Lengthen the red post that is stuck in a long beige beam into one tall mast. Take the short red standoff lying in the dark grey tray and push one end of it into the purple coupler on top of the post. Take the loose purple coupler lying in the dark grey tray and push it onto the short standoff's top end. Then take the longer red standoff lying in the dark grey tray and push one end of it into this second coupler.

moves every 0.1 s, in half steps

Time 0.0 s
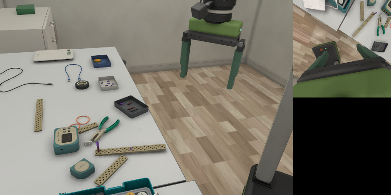C530 R536569391500600500413500549110e561502395

R500500500500500500460
R491500506498514500460
R476500513494536501460
R457498527488564500460
R439498541482590500460
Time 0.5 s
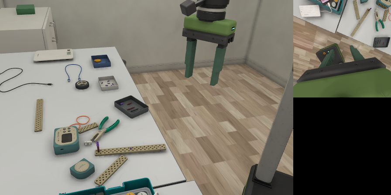C530 R532569394499600496425502566053e558502398

R427496552477606499460
R420496559477614497467
R419492565476618495500
R420492569474618493500
R421490575474618491500
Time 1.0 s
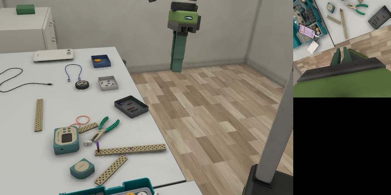C530 R516567406494598482495518598013e546502416

R423488581471618490500
R424486587469616486500
R427484590468616484500
R428482596466616484500
R429480600466614482500
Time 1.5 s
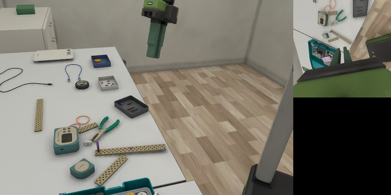C530 R501565424484594469569533565013e537502437

R432478606463614481500
R435478611461612479500
R438478615459612480500
R442476618457608478500
R447476621455606479500
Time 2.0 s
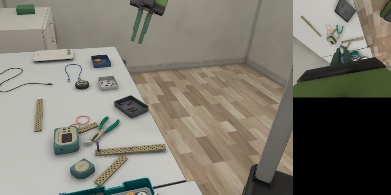C530 R488560446470587462595527488013e532502461

R450474625453602479500
R457476619455594481500
R466478605460580482500
R476484582469562486500
R483488557478542490500
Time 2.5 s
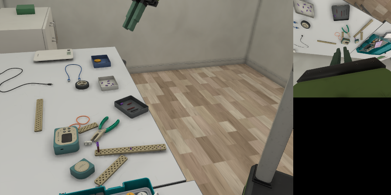C530 R481556468458581459574504433013e531502483

R490492533487526495500
R495496515
hold
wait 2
R500500500
R500504500
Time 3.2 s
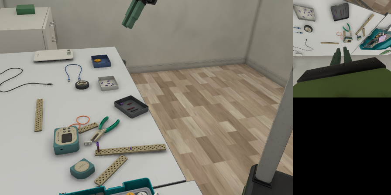C530 R480555471456580459568500427013e532502487

R500512500e500512500
R500522500e500522500
R500532500e500532500
R500542500e500542500
R500554500e500550498
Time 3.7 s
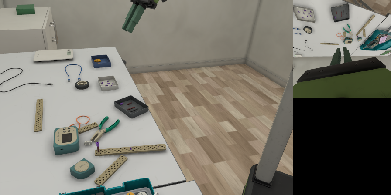C530 R480560471456580459568500427013e532506487

R500564500e497556496
R500572500e494560493
R500572500e495560495
R500570500e497560496
R500568500e497560496
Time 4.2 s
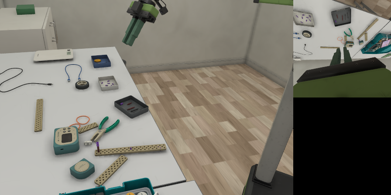C530 R480572471457581460568500427013e531518487

R500568498e500560498
R500570498e497560496
R500570500e498560498
R500568500e500560498
R500568500e500560498
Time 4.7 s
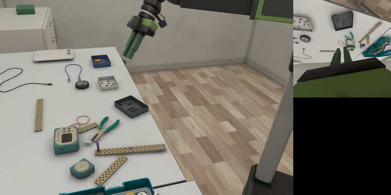C530 R480585471457581460568500427013e531531486

R500568500e500560498
R500568500e500560498
R500566500e500560500
R500566500e500560500
R500566500e500560500
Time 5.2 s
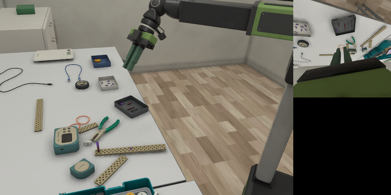C530 R480597471457581460568500427013e531543486

R500570500e498560498
R500568500e500560498
R500568500e500560498
R500568500e500560498
R500568500e500560498
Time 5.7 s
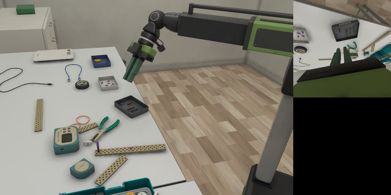C530 R480610471457581460568500427013e531556486

R500566500e500560498
R500568500e500560498
R500566500e500560498
R500568500e500560498
R500566500e500560498
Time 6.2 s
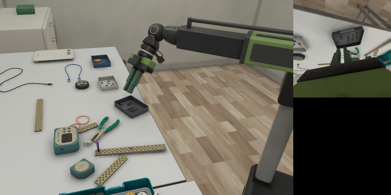C530 R480622471457581460568500427013e531568486

R500562500e502560500
R500554500e505560503
R500542500e505548503
R500530500e502532502
hold
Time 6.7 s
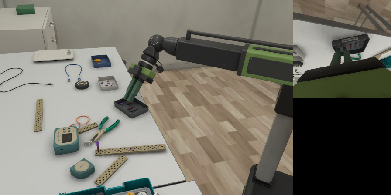C530 R480633471456580459568500427013e532579487

hold
hold
hold
R504500497
R507500494
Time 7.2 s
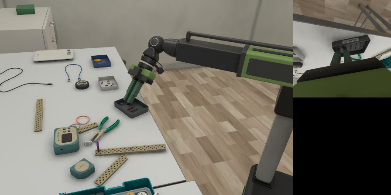C530 R480633471456580459568500427013e532580487

hold
hold
R502500498
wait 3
R500502500
R500504500
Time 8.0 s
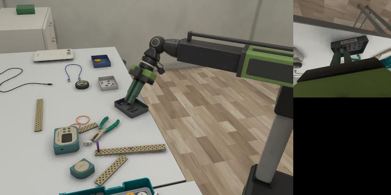C530 R481633470456580459568500427013e533580486

R500508500
R500510500
R500512500
R500512500
R500510500
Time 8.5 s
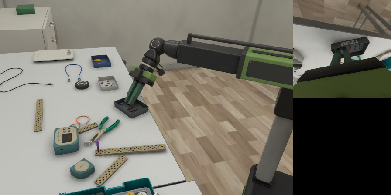C530 R481635470456579459568500427013e533582486

R500512500
R498500500e500498500
Re498496498
R498500500502500498500
hold
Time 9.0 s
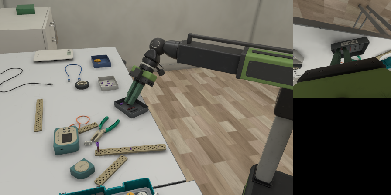C530 R481635470456579458568500427013e533582487

hold
R500502498500500500487
hold
hold
hold
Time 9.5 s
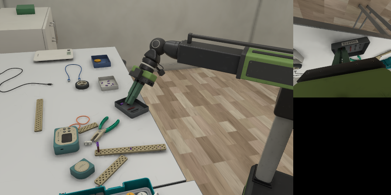C530 R481635470455579458568500427005e533582487

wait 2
R498498498
R498486498e498484498
R498468498e498466500
R500446500e502452502
R500434500e505444503
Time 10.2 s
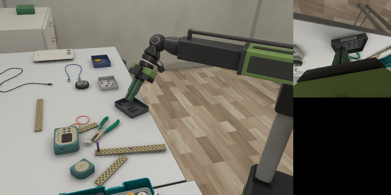C530 R481630470456579458568500427005e533578486

R500430500e505440503
R500438500e500440500
R500452500e498450498
hold
hold
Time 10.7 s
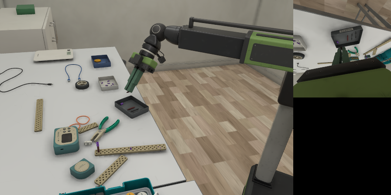C530 R481620470456579458568500427005e533567487

hold
hold
R489506478516484509500
R479510455533466520500
R466514425555444532500
R458514406569428539500
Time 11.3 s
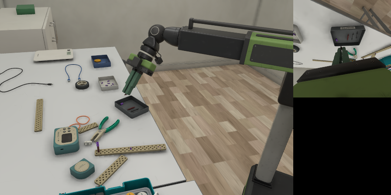C530 R478621464455581463578516439005e531567479

R456510395578418541500
R457504388582414542500
R458498386582412542500
R462490383584410540500
R466484382583410538500
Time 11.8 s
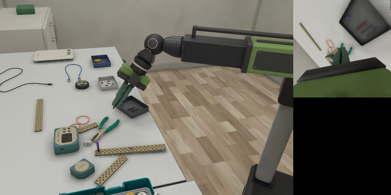C530 R470622443447583481582555511005e529567449

R469478380585410538500
R473472377585412538500
R476466372585412538500
R480462369587414537500
R485458368587416535500
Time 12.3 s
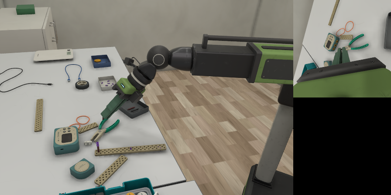C530 R464617418434575492538542582005e533566422

R490458380578426533500
R495462397567436529500
R497470423547454521500
R500480449531470514500
R500488471518484509500
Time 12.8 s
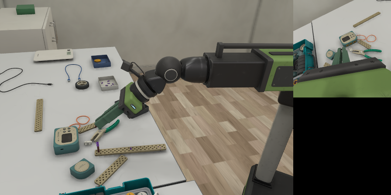C530 R463610398424565494495503600005e538566404

hold
hold
hold
hold
R500496500
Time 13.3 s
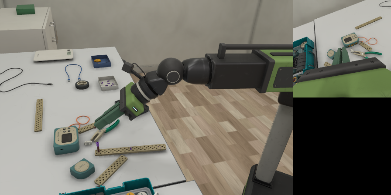C530 R463609397423564494492499600005e539566403

R500484500e500484502
R500472500e498472502
R500466500e498464502
R500472500e498472502
hold
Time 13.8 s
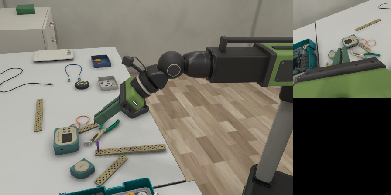C530 R463604397423564494492500600005e539562403

hold
hold
hold
R496514501503494493500
R495526503505490485500
R493542504509482476500
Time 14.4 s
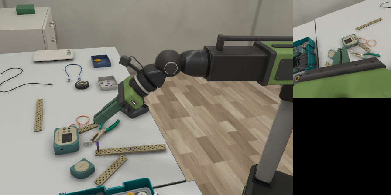C530 R462606397426567492488498599005e538561404

R495552503510474469500
R496554503512468467500
R498552500509466465500
R500548498508464468500
R501542496504462469500
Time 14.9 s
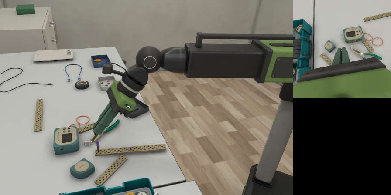C530 R462616397445582484466496594005e525561409

R503532495503464473500
R503524495500468478500
R503516495499476484500
R504510497500484490500
hold
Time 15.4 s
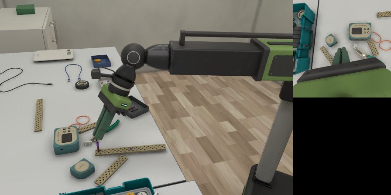C530 R462620396460588475449501586005e514561413

R502502500
hold
hold
R500500502
R503500504
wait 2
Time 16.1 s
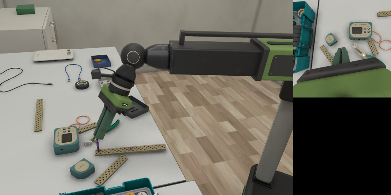C530 R463621397461589475449502586005e514561414

hold
hold
R500502500
R500508500
R500512500
hold
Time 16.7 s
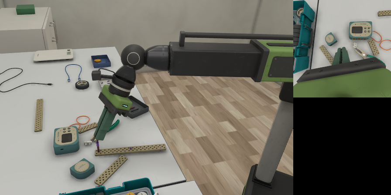C530 R463622397461589475449502586005e514562414

hold
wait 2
R498500500
R496500501
hold
hold
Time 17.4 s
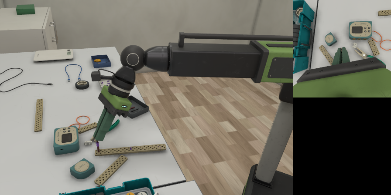C530 R463622397461589475449502586005e514563414

hold
hold
R500502500
R500504500
R500506500
R500508500
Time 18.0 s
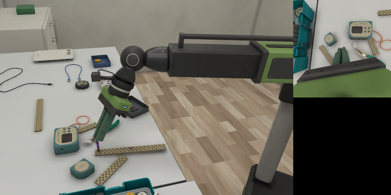C530 R463623397461589475449502586005e514563414

R500510500
R500510500
R500510500
R500508500
hold
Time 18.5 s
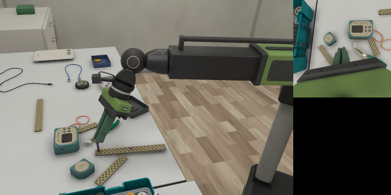C530 R463624397460588475449501586005e514565414

hold
R498502498
hold
hold
R498502500500500500500
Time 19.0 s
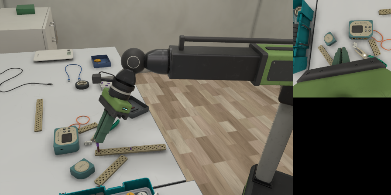C530 R463624397460588475449502586005e514565414

hold
hold
R500500498
R500498498
R500496498
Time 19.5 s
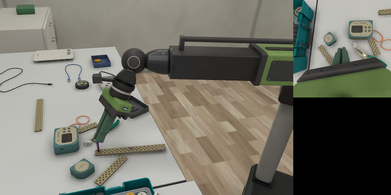C530 R463624397460588475449502586005e514565414

hold
hold
hold
hold
R500500500502500498500
R500502500502500498513
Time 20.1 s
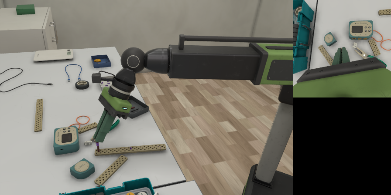C530 R463624397461588475449502586005e514564414

hold
hold
hold
hold
hold
R498496500
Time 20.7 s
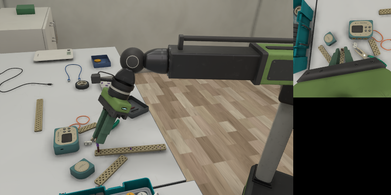C530 R463624397461589475449501586018e514564414

R498484500e498484500
R500468500e500468500
R500458500e500458500
R500462500e500462500
R500476500e500476500
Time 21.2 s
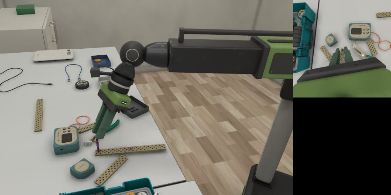C530 R462618397461589475449501586018e513559414

hold
hold
hold
R500500518491520494496
R500498541479544486500
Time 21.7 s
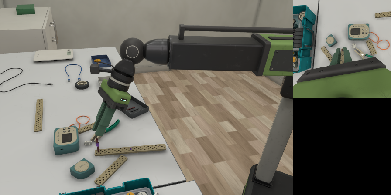C530 R462617398461589475453504588014e513558414

R502498569465572477500
R505496585453590471500
R507496596449602468500
R508496600446606466500
R509496602446608464500
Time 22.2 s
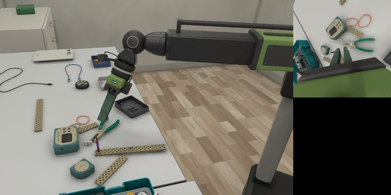C530 R463616416462588471518538591014e513557431

R511494602443608463500
R513494604443608463500
R517492603443608461500
R518492600445608460500
R518490600445608458500
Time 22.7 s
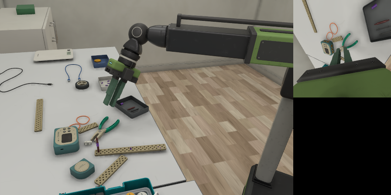C530 R466615437461585465580550533014e516558452

R521488602443606459500
R523488602442606457500
R525486601440606457500
R526486599442602457500
R526488589447592460500
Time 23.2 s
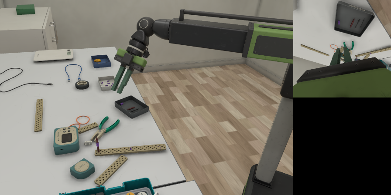C530 R471613455459582460588524459014e521558473

R524488577454578466500
R517492556466558474500
R512494536476540482500
R506496519
hold
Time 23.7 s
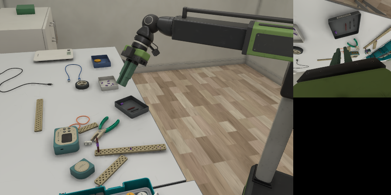C530 R474611466457580457566495425014e525558484

hold
R500500500500502500500
hold
hold
R500500500
R500504500
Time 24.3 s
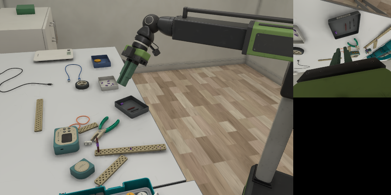C530 R474611466457580458565495424014e526558484

R500516500e500516500
R500534500e498534500
R500554500e496548499
R500568500e493556497
R500574500e493560495
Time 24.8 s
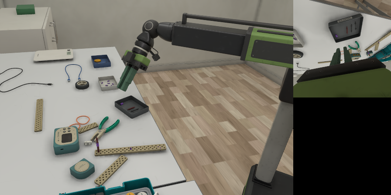C530 R474618466457580458565495424014e526564484

R500572500e495560497
R500568500e496560499
R500560500e500560502
R500546500e503552505
hold
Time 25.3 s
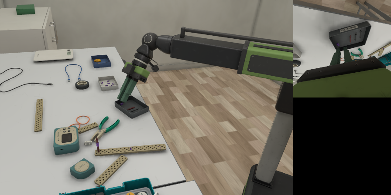C530 R474630466457580458565495424014e526577484

hold
hold
hold
R498504500502500498500
R496508501503500495500
R496508501
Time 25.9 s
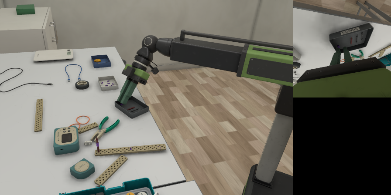C530 R474632467457580458565495424014e525578484

R498508500503498495500
hold
R504502497
R509502494
R516502489
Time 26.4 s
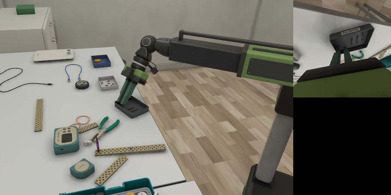C530 R474633466459582459565495424014e524578483

R521502483
R521500483
R516496487498500502500
R511492492497500505500
hold
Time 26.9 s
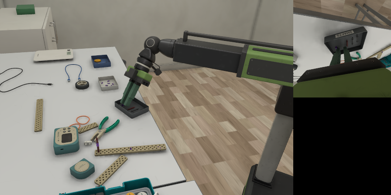C530 R478633464458581459565495424014e528578481

R500494500
R495498505500490502500
R492498512503478504500
R489498517505470505500
R489498517506468507500
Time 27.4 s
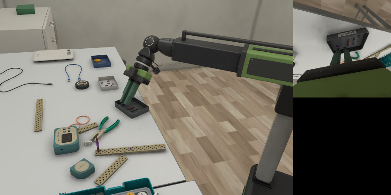C530 R477632465460580455572497431014e526578484

R490498512503476505500
R493500507503484504500
hold
hold
hold
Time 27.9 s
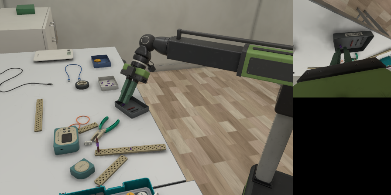C530 R476632467463580452579500439014e523578488

hold
R501498496495498495500
R505498493492496491500
hold
hold
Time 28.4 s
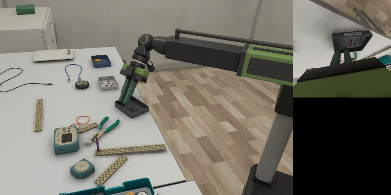C530 R476632466467580450580496441014e521578489

hold
hold
R500504498502500498500
R500506498503500495500
R500508498505500495500
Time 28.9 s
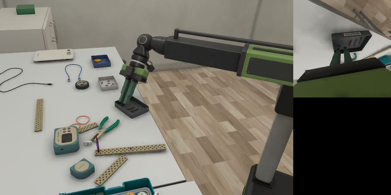C530 R476632466468581450580495441014e520578489

hold
R500504500
R502502500
R505502497
R511502492
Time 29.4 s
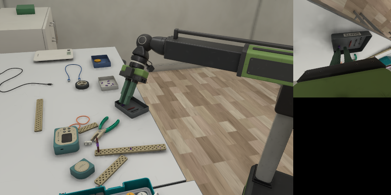C530 R477633466469581451580495441014e520578488

R514502489
R516500489
R513498491498500500500
R507494496496500503500
hold
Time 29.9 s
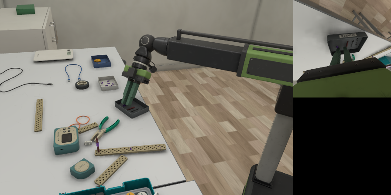C530 R479633464468581450580495441014e522578486

R500494500
R495496503498500502500
R490498510501500504500
R487498515504500507500
R487498515506500507500
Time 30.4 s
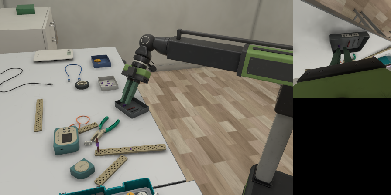C530 R478632466466580451580497441014e523578488

R490498510
R493500506
R496500503500500502500
hold
hold
hold
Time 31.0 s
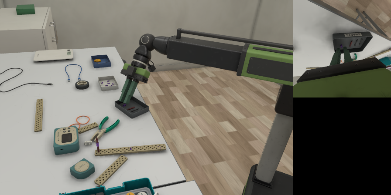C530 R476632467465580452581500441014e523578488

R500502500
R500504500
R500506500
R500508500
R500510500
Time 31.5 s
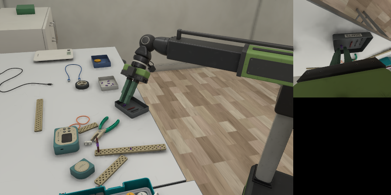C530 R476632467464580452581500441014e523579488

R500512500
R500512498
R500510498
R500508498
hold
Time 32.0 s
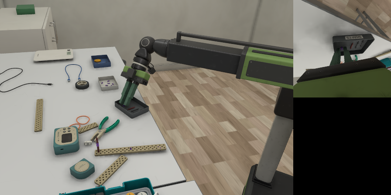C530 R476634467464580452580500441014e523581488

R500504500
hold
hold
R500502500500500500486
hold
hold
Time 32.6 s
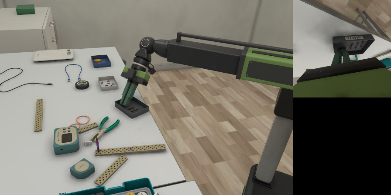C530 R476635467464580452580500441007e523581488

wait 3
R500500500
R500490500e498490500
R500472500e498472500
R500452500e500456502
R500436500e501444504
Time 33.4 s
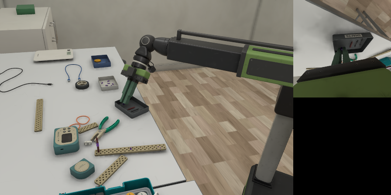C530 R476632467464580451580500441007e523578488

R500432500e501440504
R500436500e500440502
R500450500e498446498
R500468500e497466496
hold
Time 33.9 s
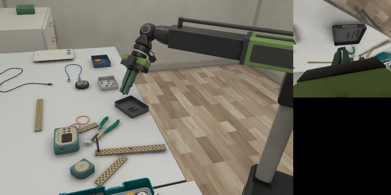C530 R477620467464580451580500441007e523567488

hold
R500500498
hold
hold
R497502496502498502500
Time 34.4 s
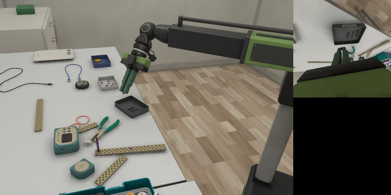C530 R477620467464580452580500441007e523566488

R490504480513484512500
R481508455528468525500
R469512427545448540500
R463512408559432549500
R460510394568422553500
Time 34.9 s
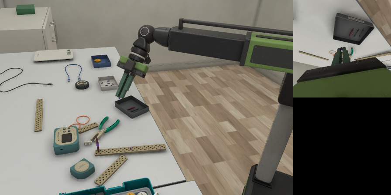C530 R472622457461582459590525464007e522566475

R461504390572418555500
R465496389574416554500
R469490388574416554500
R473484387576416552500
R477478386577416550500
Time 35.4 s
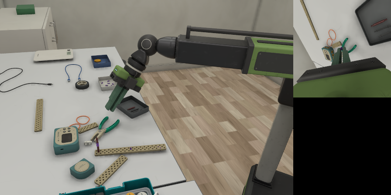C530 R465621435448582476573557537007e525566446

R481472386579416549500
R484466383581418549500
R490460380581418549500
R494456381581422547500
R498456390574430542500
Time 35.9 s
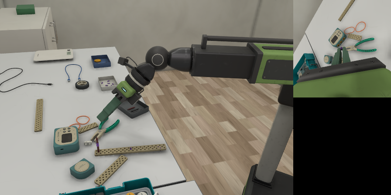C530 R462615411433572485517534593007e532566420

R501460404564440536500
R502468428548456527500
R502478451533470520500
hold
R502494487
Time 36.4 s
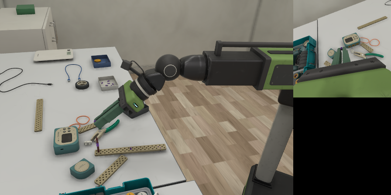C530 R463609397424564486484502599007e538566408

R501498496502498502500
hold
hold
hold
R500504500
R500518500e500518500
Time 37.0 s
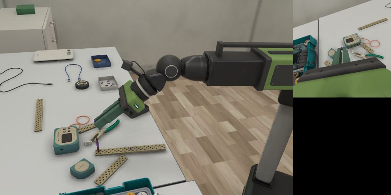C530 R463609397424563486483500598007e539566407

R500536500e498536500
R500552500e498550500
R498558500e498558500
R500552500e500554500
R500534500e500536500
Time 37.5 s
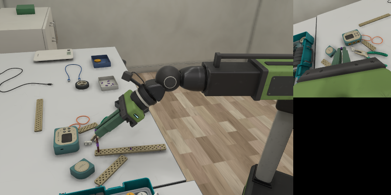C530 R463618397424563486483500598007e539575407

Re500518500
hold
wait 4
R500502498
hold
R500504498
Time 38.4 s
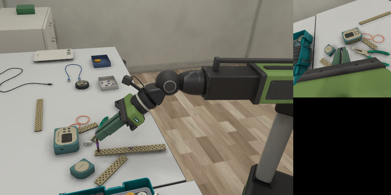C530 R463620397424563486483500598007e539577407

R500508500
R500510500
R500510500e500512502
R500510500e500512500
R500510500e502512500
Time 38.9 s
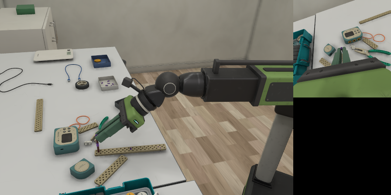C530 R463622397424563486483500598007e539579407

R500510500e500510500
hold
hold
hold
hold
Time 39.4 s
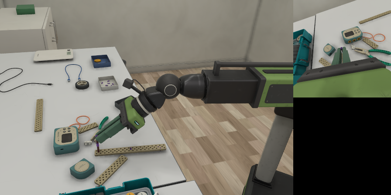C530 R463622397423562486483500599007e539580407

hold
R498500500
R498496500
R500494500
hold
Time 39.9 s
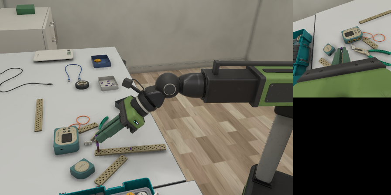C530 R463622397424563486483500598007e539579407

hold
hold
R500500498
R500502500500500498511
hold
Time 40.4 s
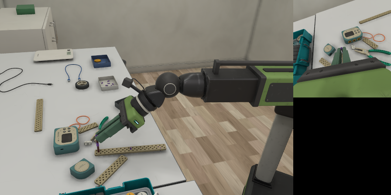C530 R463622397424563486483501598015e539579407

R498502500
hold
hold
hold
hold
R500490500e500488498
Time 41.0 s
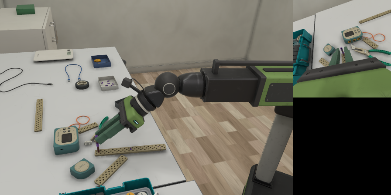C530 R463622397424564486483501598018e538579407

R500472500e500472498
R500454500e502456500
R500442500e502446500
R500444500e500444500
R500456500e500456500
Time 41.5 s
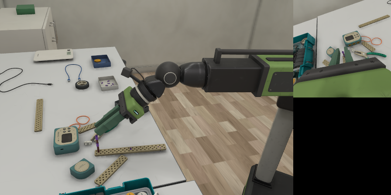C530 R463613397424564486483501598018e538571407

hold
hold
hold
hold
R502506520484514493495
R504514542469530486500
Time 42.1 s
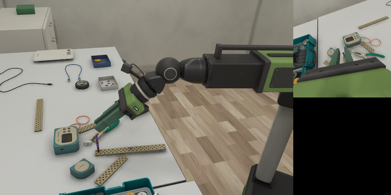C530 R463611397424564486484502599016e538568408

R506522570446548476500
R510528590433562471500
R514530599424572467500
R519530602419578465500
R520528600419580463500
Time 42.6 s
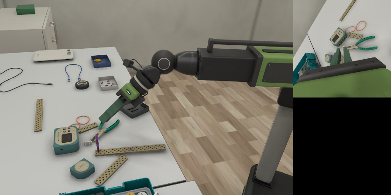C530 R465616414432572486528544585013e536568422

R524526599421580463500
R526522597421580463500
R527520594423582463500
R531516592423582463500
R532514589425584462500
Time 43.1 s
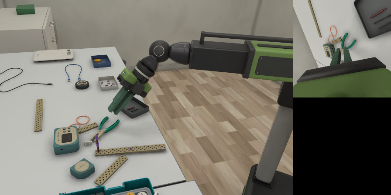C530 R470621434441578480575562523013e534568442

R534510589427584462500
R536508587427584460500
R538506586428584459500
R540502584428582459500
R538498574435574462500
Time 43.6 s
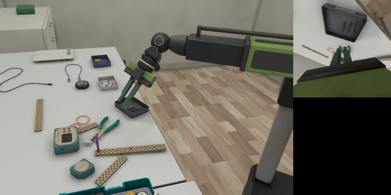C530 R477622451449581470580532449013e535568463

R533496563444564466500
R526498546460546473500
R517498531474532481500
hold
hold
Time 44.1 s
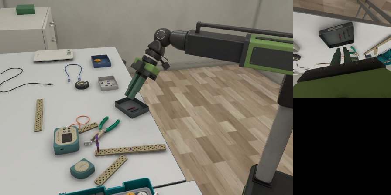C530 R482622460452580464561501421013e537568475

R502500502
hold
hold
R500498500500500500500
hold
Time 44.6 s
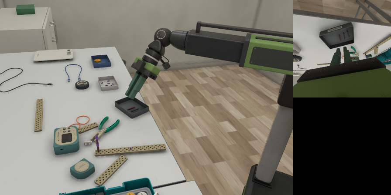C530 R483622461452580464561500420013e537568475

hold
R500504500
R500518500e498518498
R500536498e498534498
R500552498e498548498
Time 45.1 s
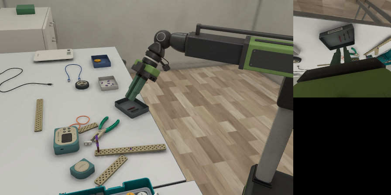C530 R483624461452580464561500420013e537570475

R500556500e500556500
R500546500e500548500
R500528500e500528500
hold
hold
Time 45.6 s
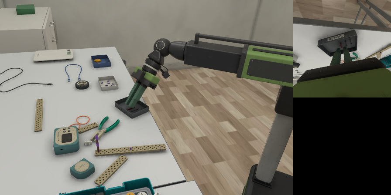C530 R483632461452580464561500420013e537578475

hold
hold
R500502500
R500504500
R500506500
R500508500
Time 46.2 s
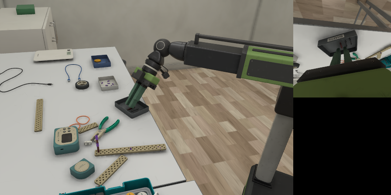C530 R483632461452580464561500420013e537579475

R500510500
R500512500
R500510500
R500510500
R500508500
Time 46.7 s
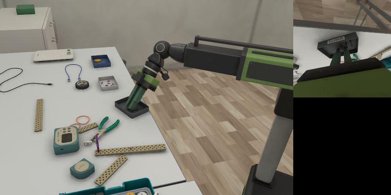C530 R483634461452580464561500420013e537581475

hold
hold
hold
R500502500500500500487
hold
hold
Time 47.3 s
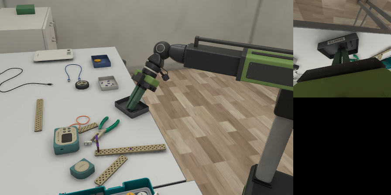C530 R483635461452580464561500420006e537581475

hold
hold
hold
R500498498
R500486498e498484498
R500466498e500466500
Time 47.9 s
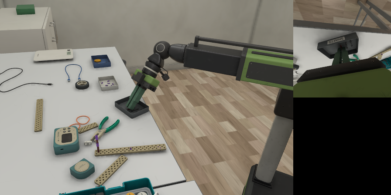C530 R483635461452580464561500420005e538581475

R500446500e500450502
R500436500e503442504
R498434500e500440502
R500442500e498442498
R500460500e498458498
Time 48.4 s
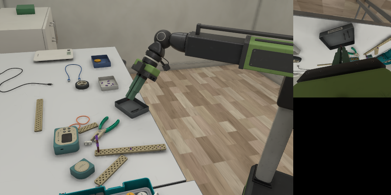C530 R483622461452580463561500420005e538570475

hold
hold
hold
R497500496502498502500
R491502484514486507500
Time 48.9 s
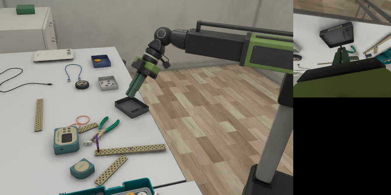C530 R482621460452580464561501421005e537567475

R481506469530470516500
R473508448548450525500
R466508433562434532500
R462504422570424535500
R461500418573420536500
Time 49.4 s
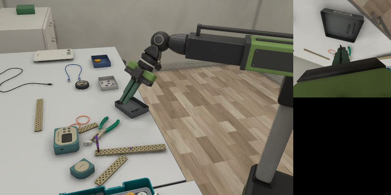C530 R476622449449582474582538457005e535567461

R462496416574420534500
R464492413574420534500
R466488411576420533500
R468484411576420532500
R469480408578420531500
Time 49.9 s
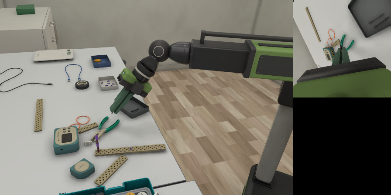C530 R469621432441580486574560530005e534567439

R473478406578420531500
R474474403578420531500
R478470400579420529500
R479466396580422531500
R483464395579424529500
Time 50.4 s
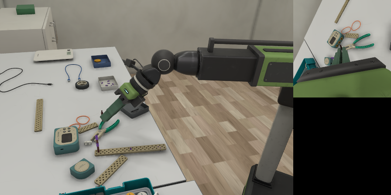C530 R465615412430571493528536589005e536567418

R486466403573432528500
R491468414564442524500
R493476436546458517500
R497482456531472512500
R497490476
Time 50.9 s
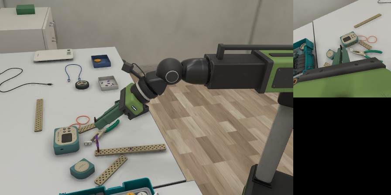C530 R463610398423564493493502600005e539567404

hold
R499498496502498502500
hold
hold
hold
R500510500e500510500
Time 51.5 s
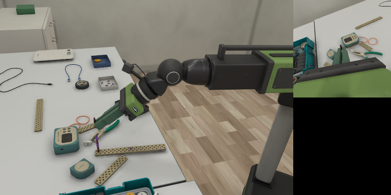C530 R463610397423563493491500600005e539567403

R500524500e500526500
R500538498e500540500
R500542498e500542500
R500530500e500530500
R500516500
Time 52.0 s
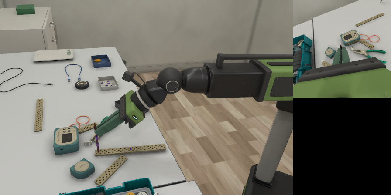C530 R463616397423563493491500600005e539573403

hold
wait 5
R500502500
R500504500
R500508500
R500510500
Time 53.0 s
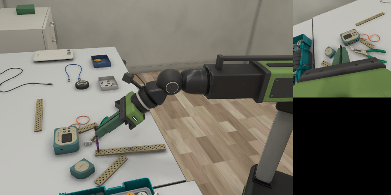C530 R463617397423563493491500600005e539574403

R500510498
R500510498e500510500
R500510498e500510500
R500510500e500510500
hold
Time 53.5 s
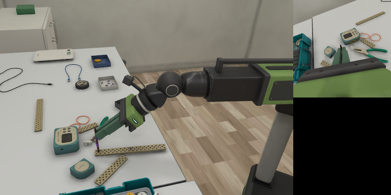C530 R463619396422563493491500600005e539576403

hold
R500506500
hold
hold
R500504500
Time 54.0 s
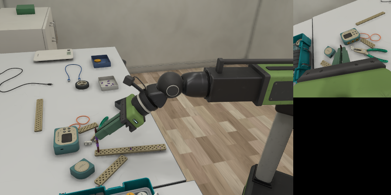C530 R463619397422563493491500600005e540577403

R500500500e498494500
R500494500e496490501
hold
hold
hold
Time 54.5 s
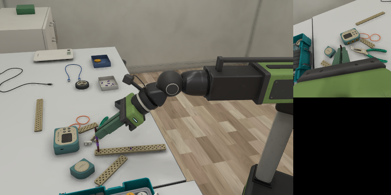C530 R463618397423563493491500600005e539576403

hold
R500502500
R500504500502500498513
hold
hold
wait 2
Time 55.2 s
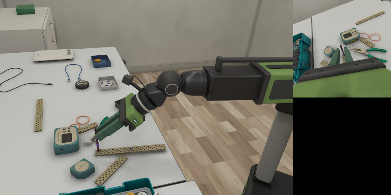C530 R463618397424564494491499600018e539575403

hold
R500496500
R500484500e498484502
R500466500e498466502
R500446500e502452502
R500432500e504444501
R500428498e504440501
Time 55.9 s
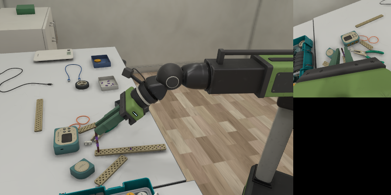C530 R463612397423564494491499600018e539569403

R500428498e504440501
R500430498e502440502
R500434500499500496500e500440502
R500444500e496440501
R500460500e492452502
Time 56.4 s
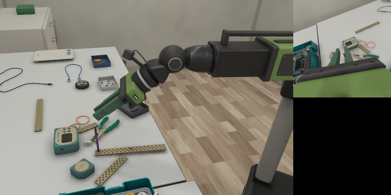C530 R463600396422563493491500600018e540556403

hold
hold
hold
hold
hold
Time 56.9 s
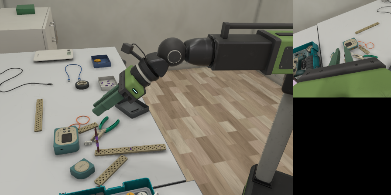C530 R463596396424564493491500600018e539553403

hold
hold
hold
hold
hold
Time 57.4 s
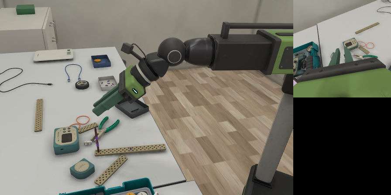C530 R463596396424564493491500600018e539553403

done
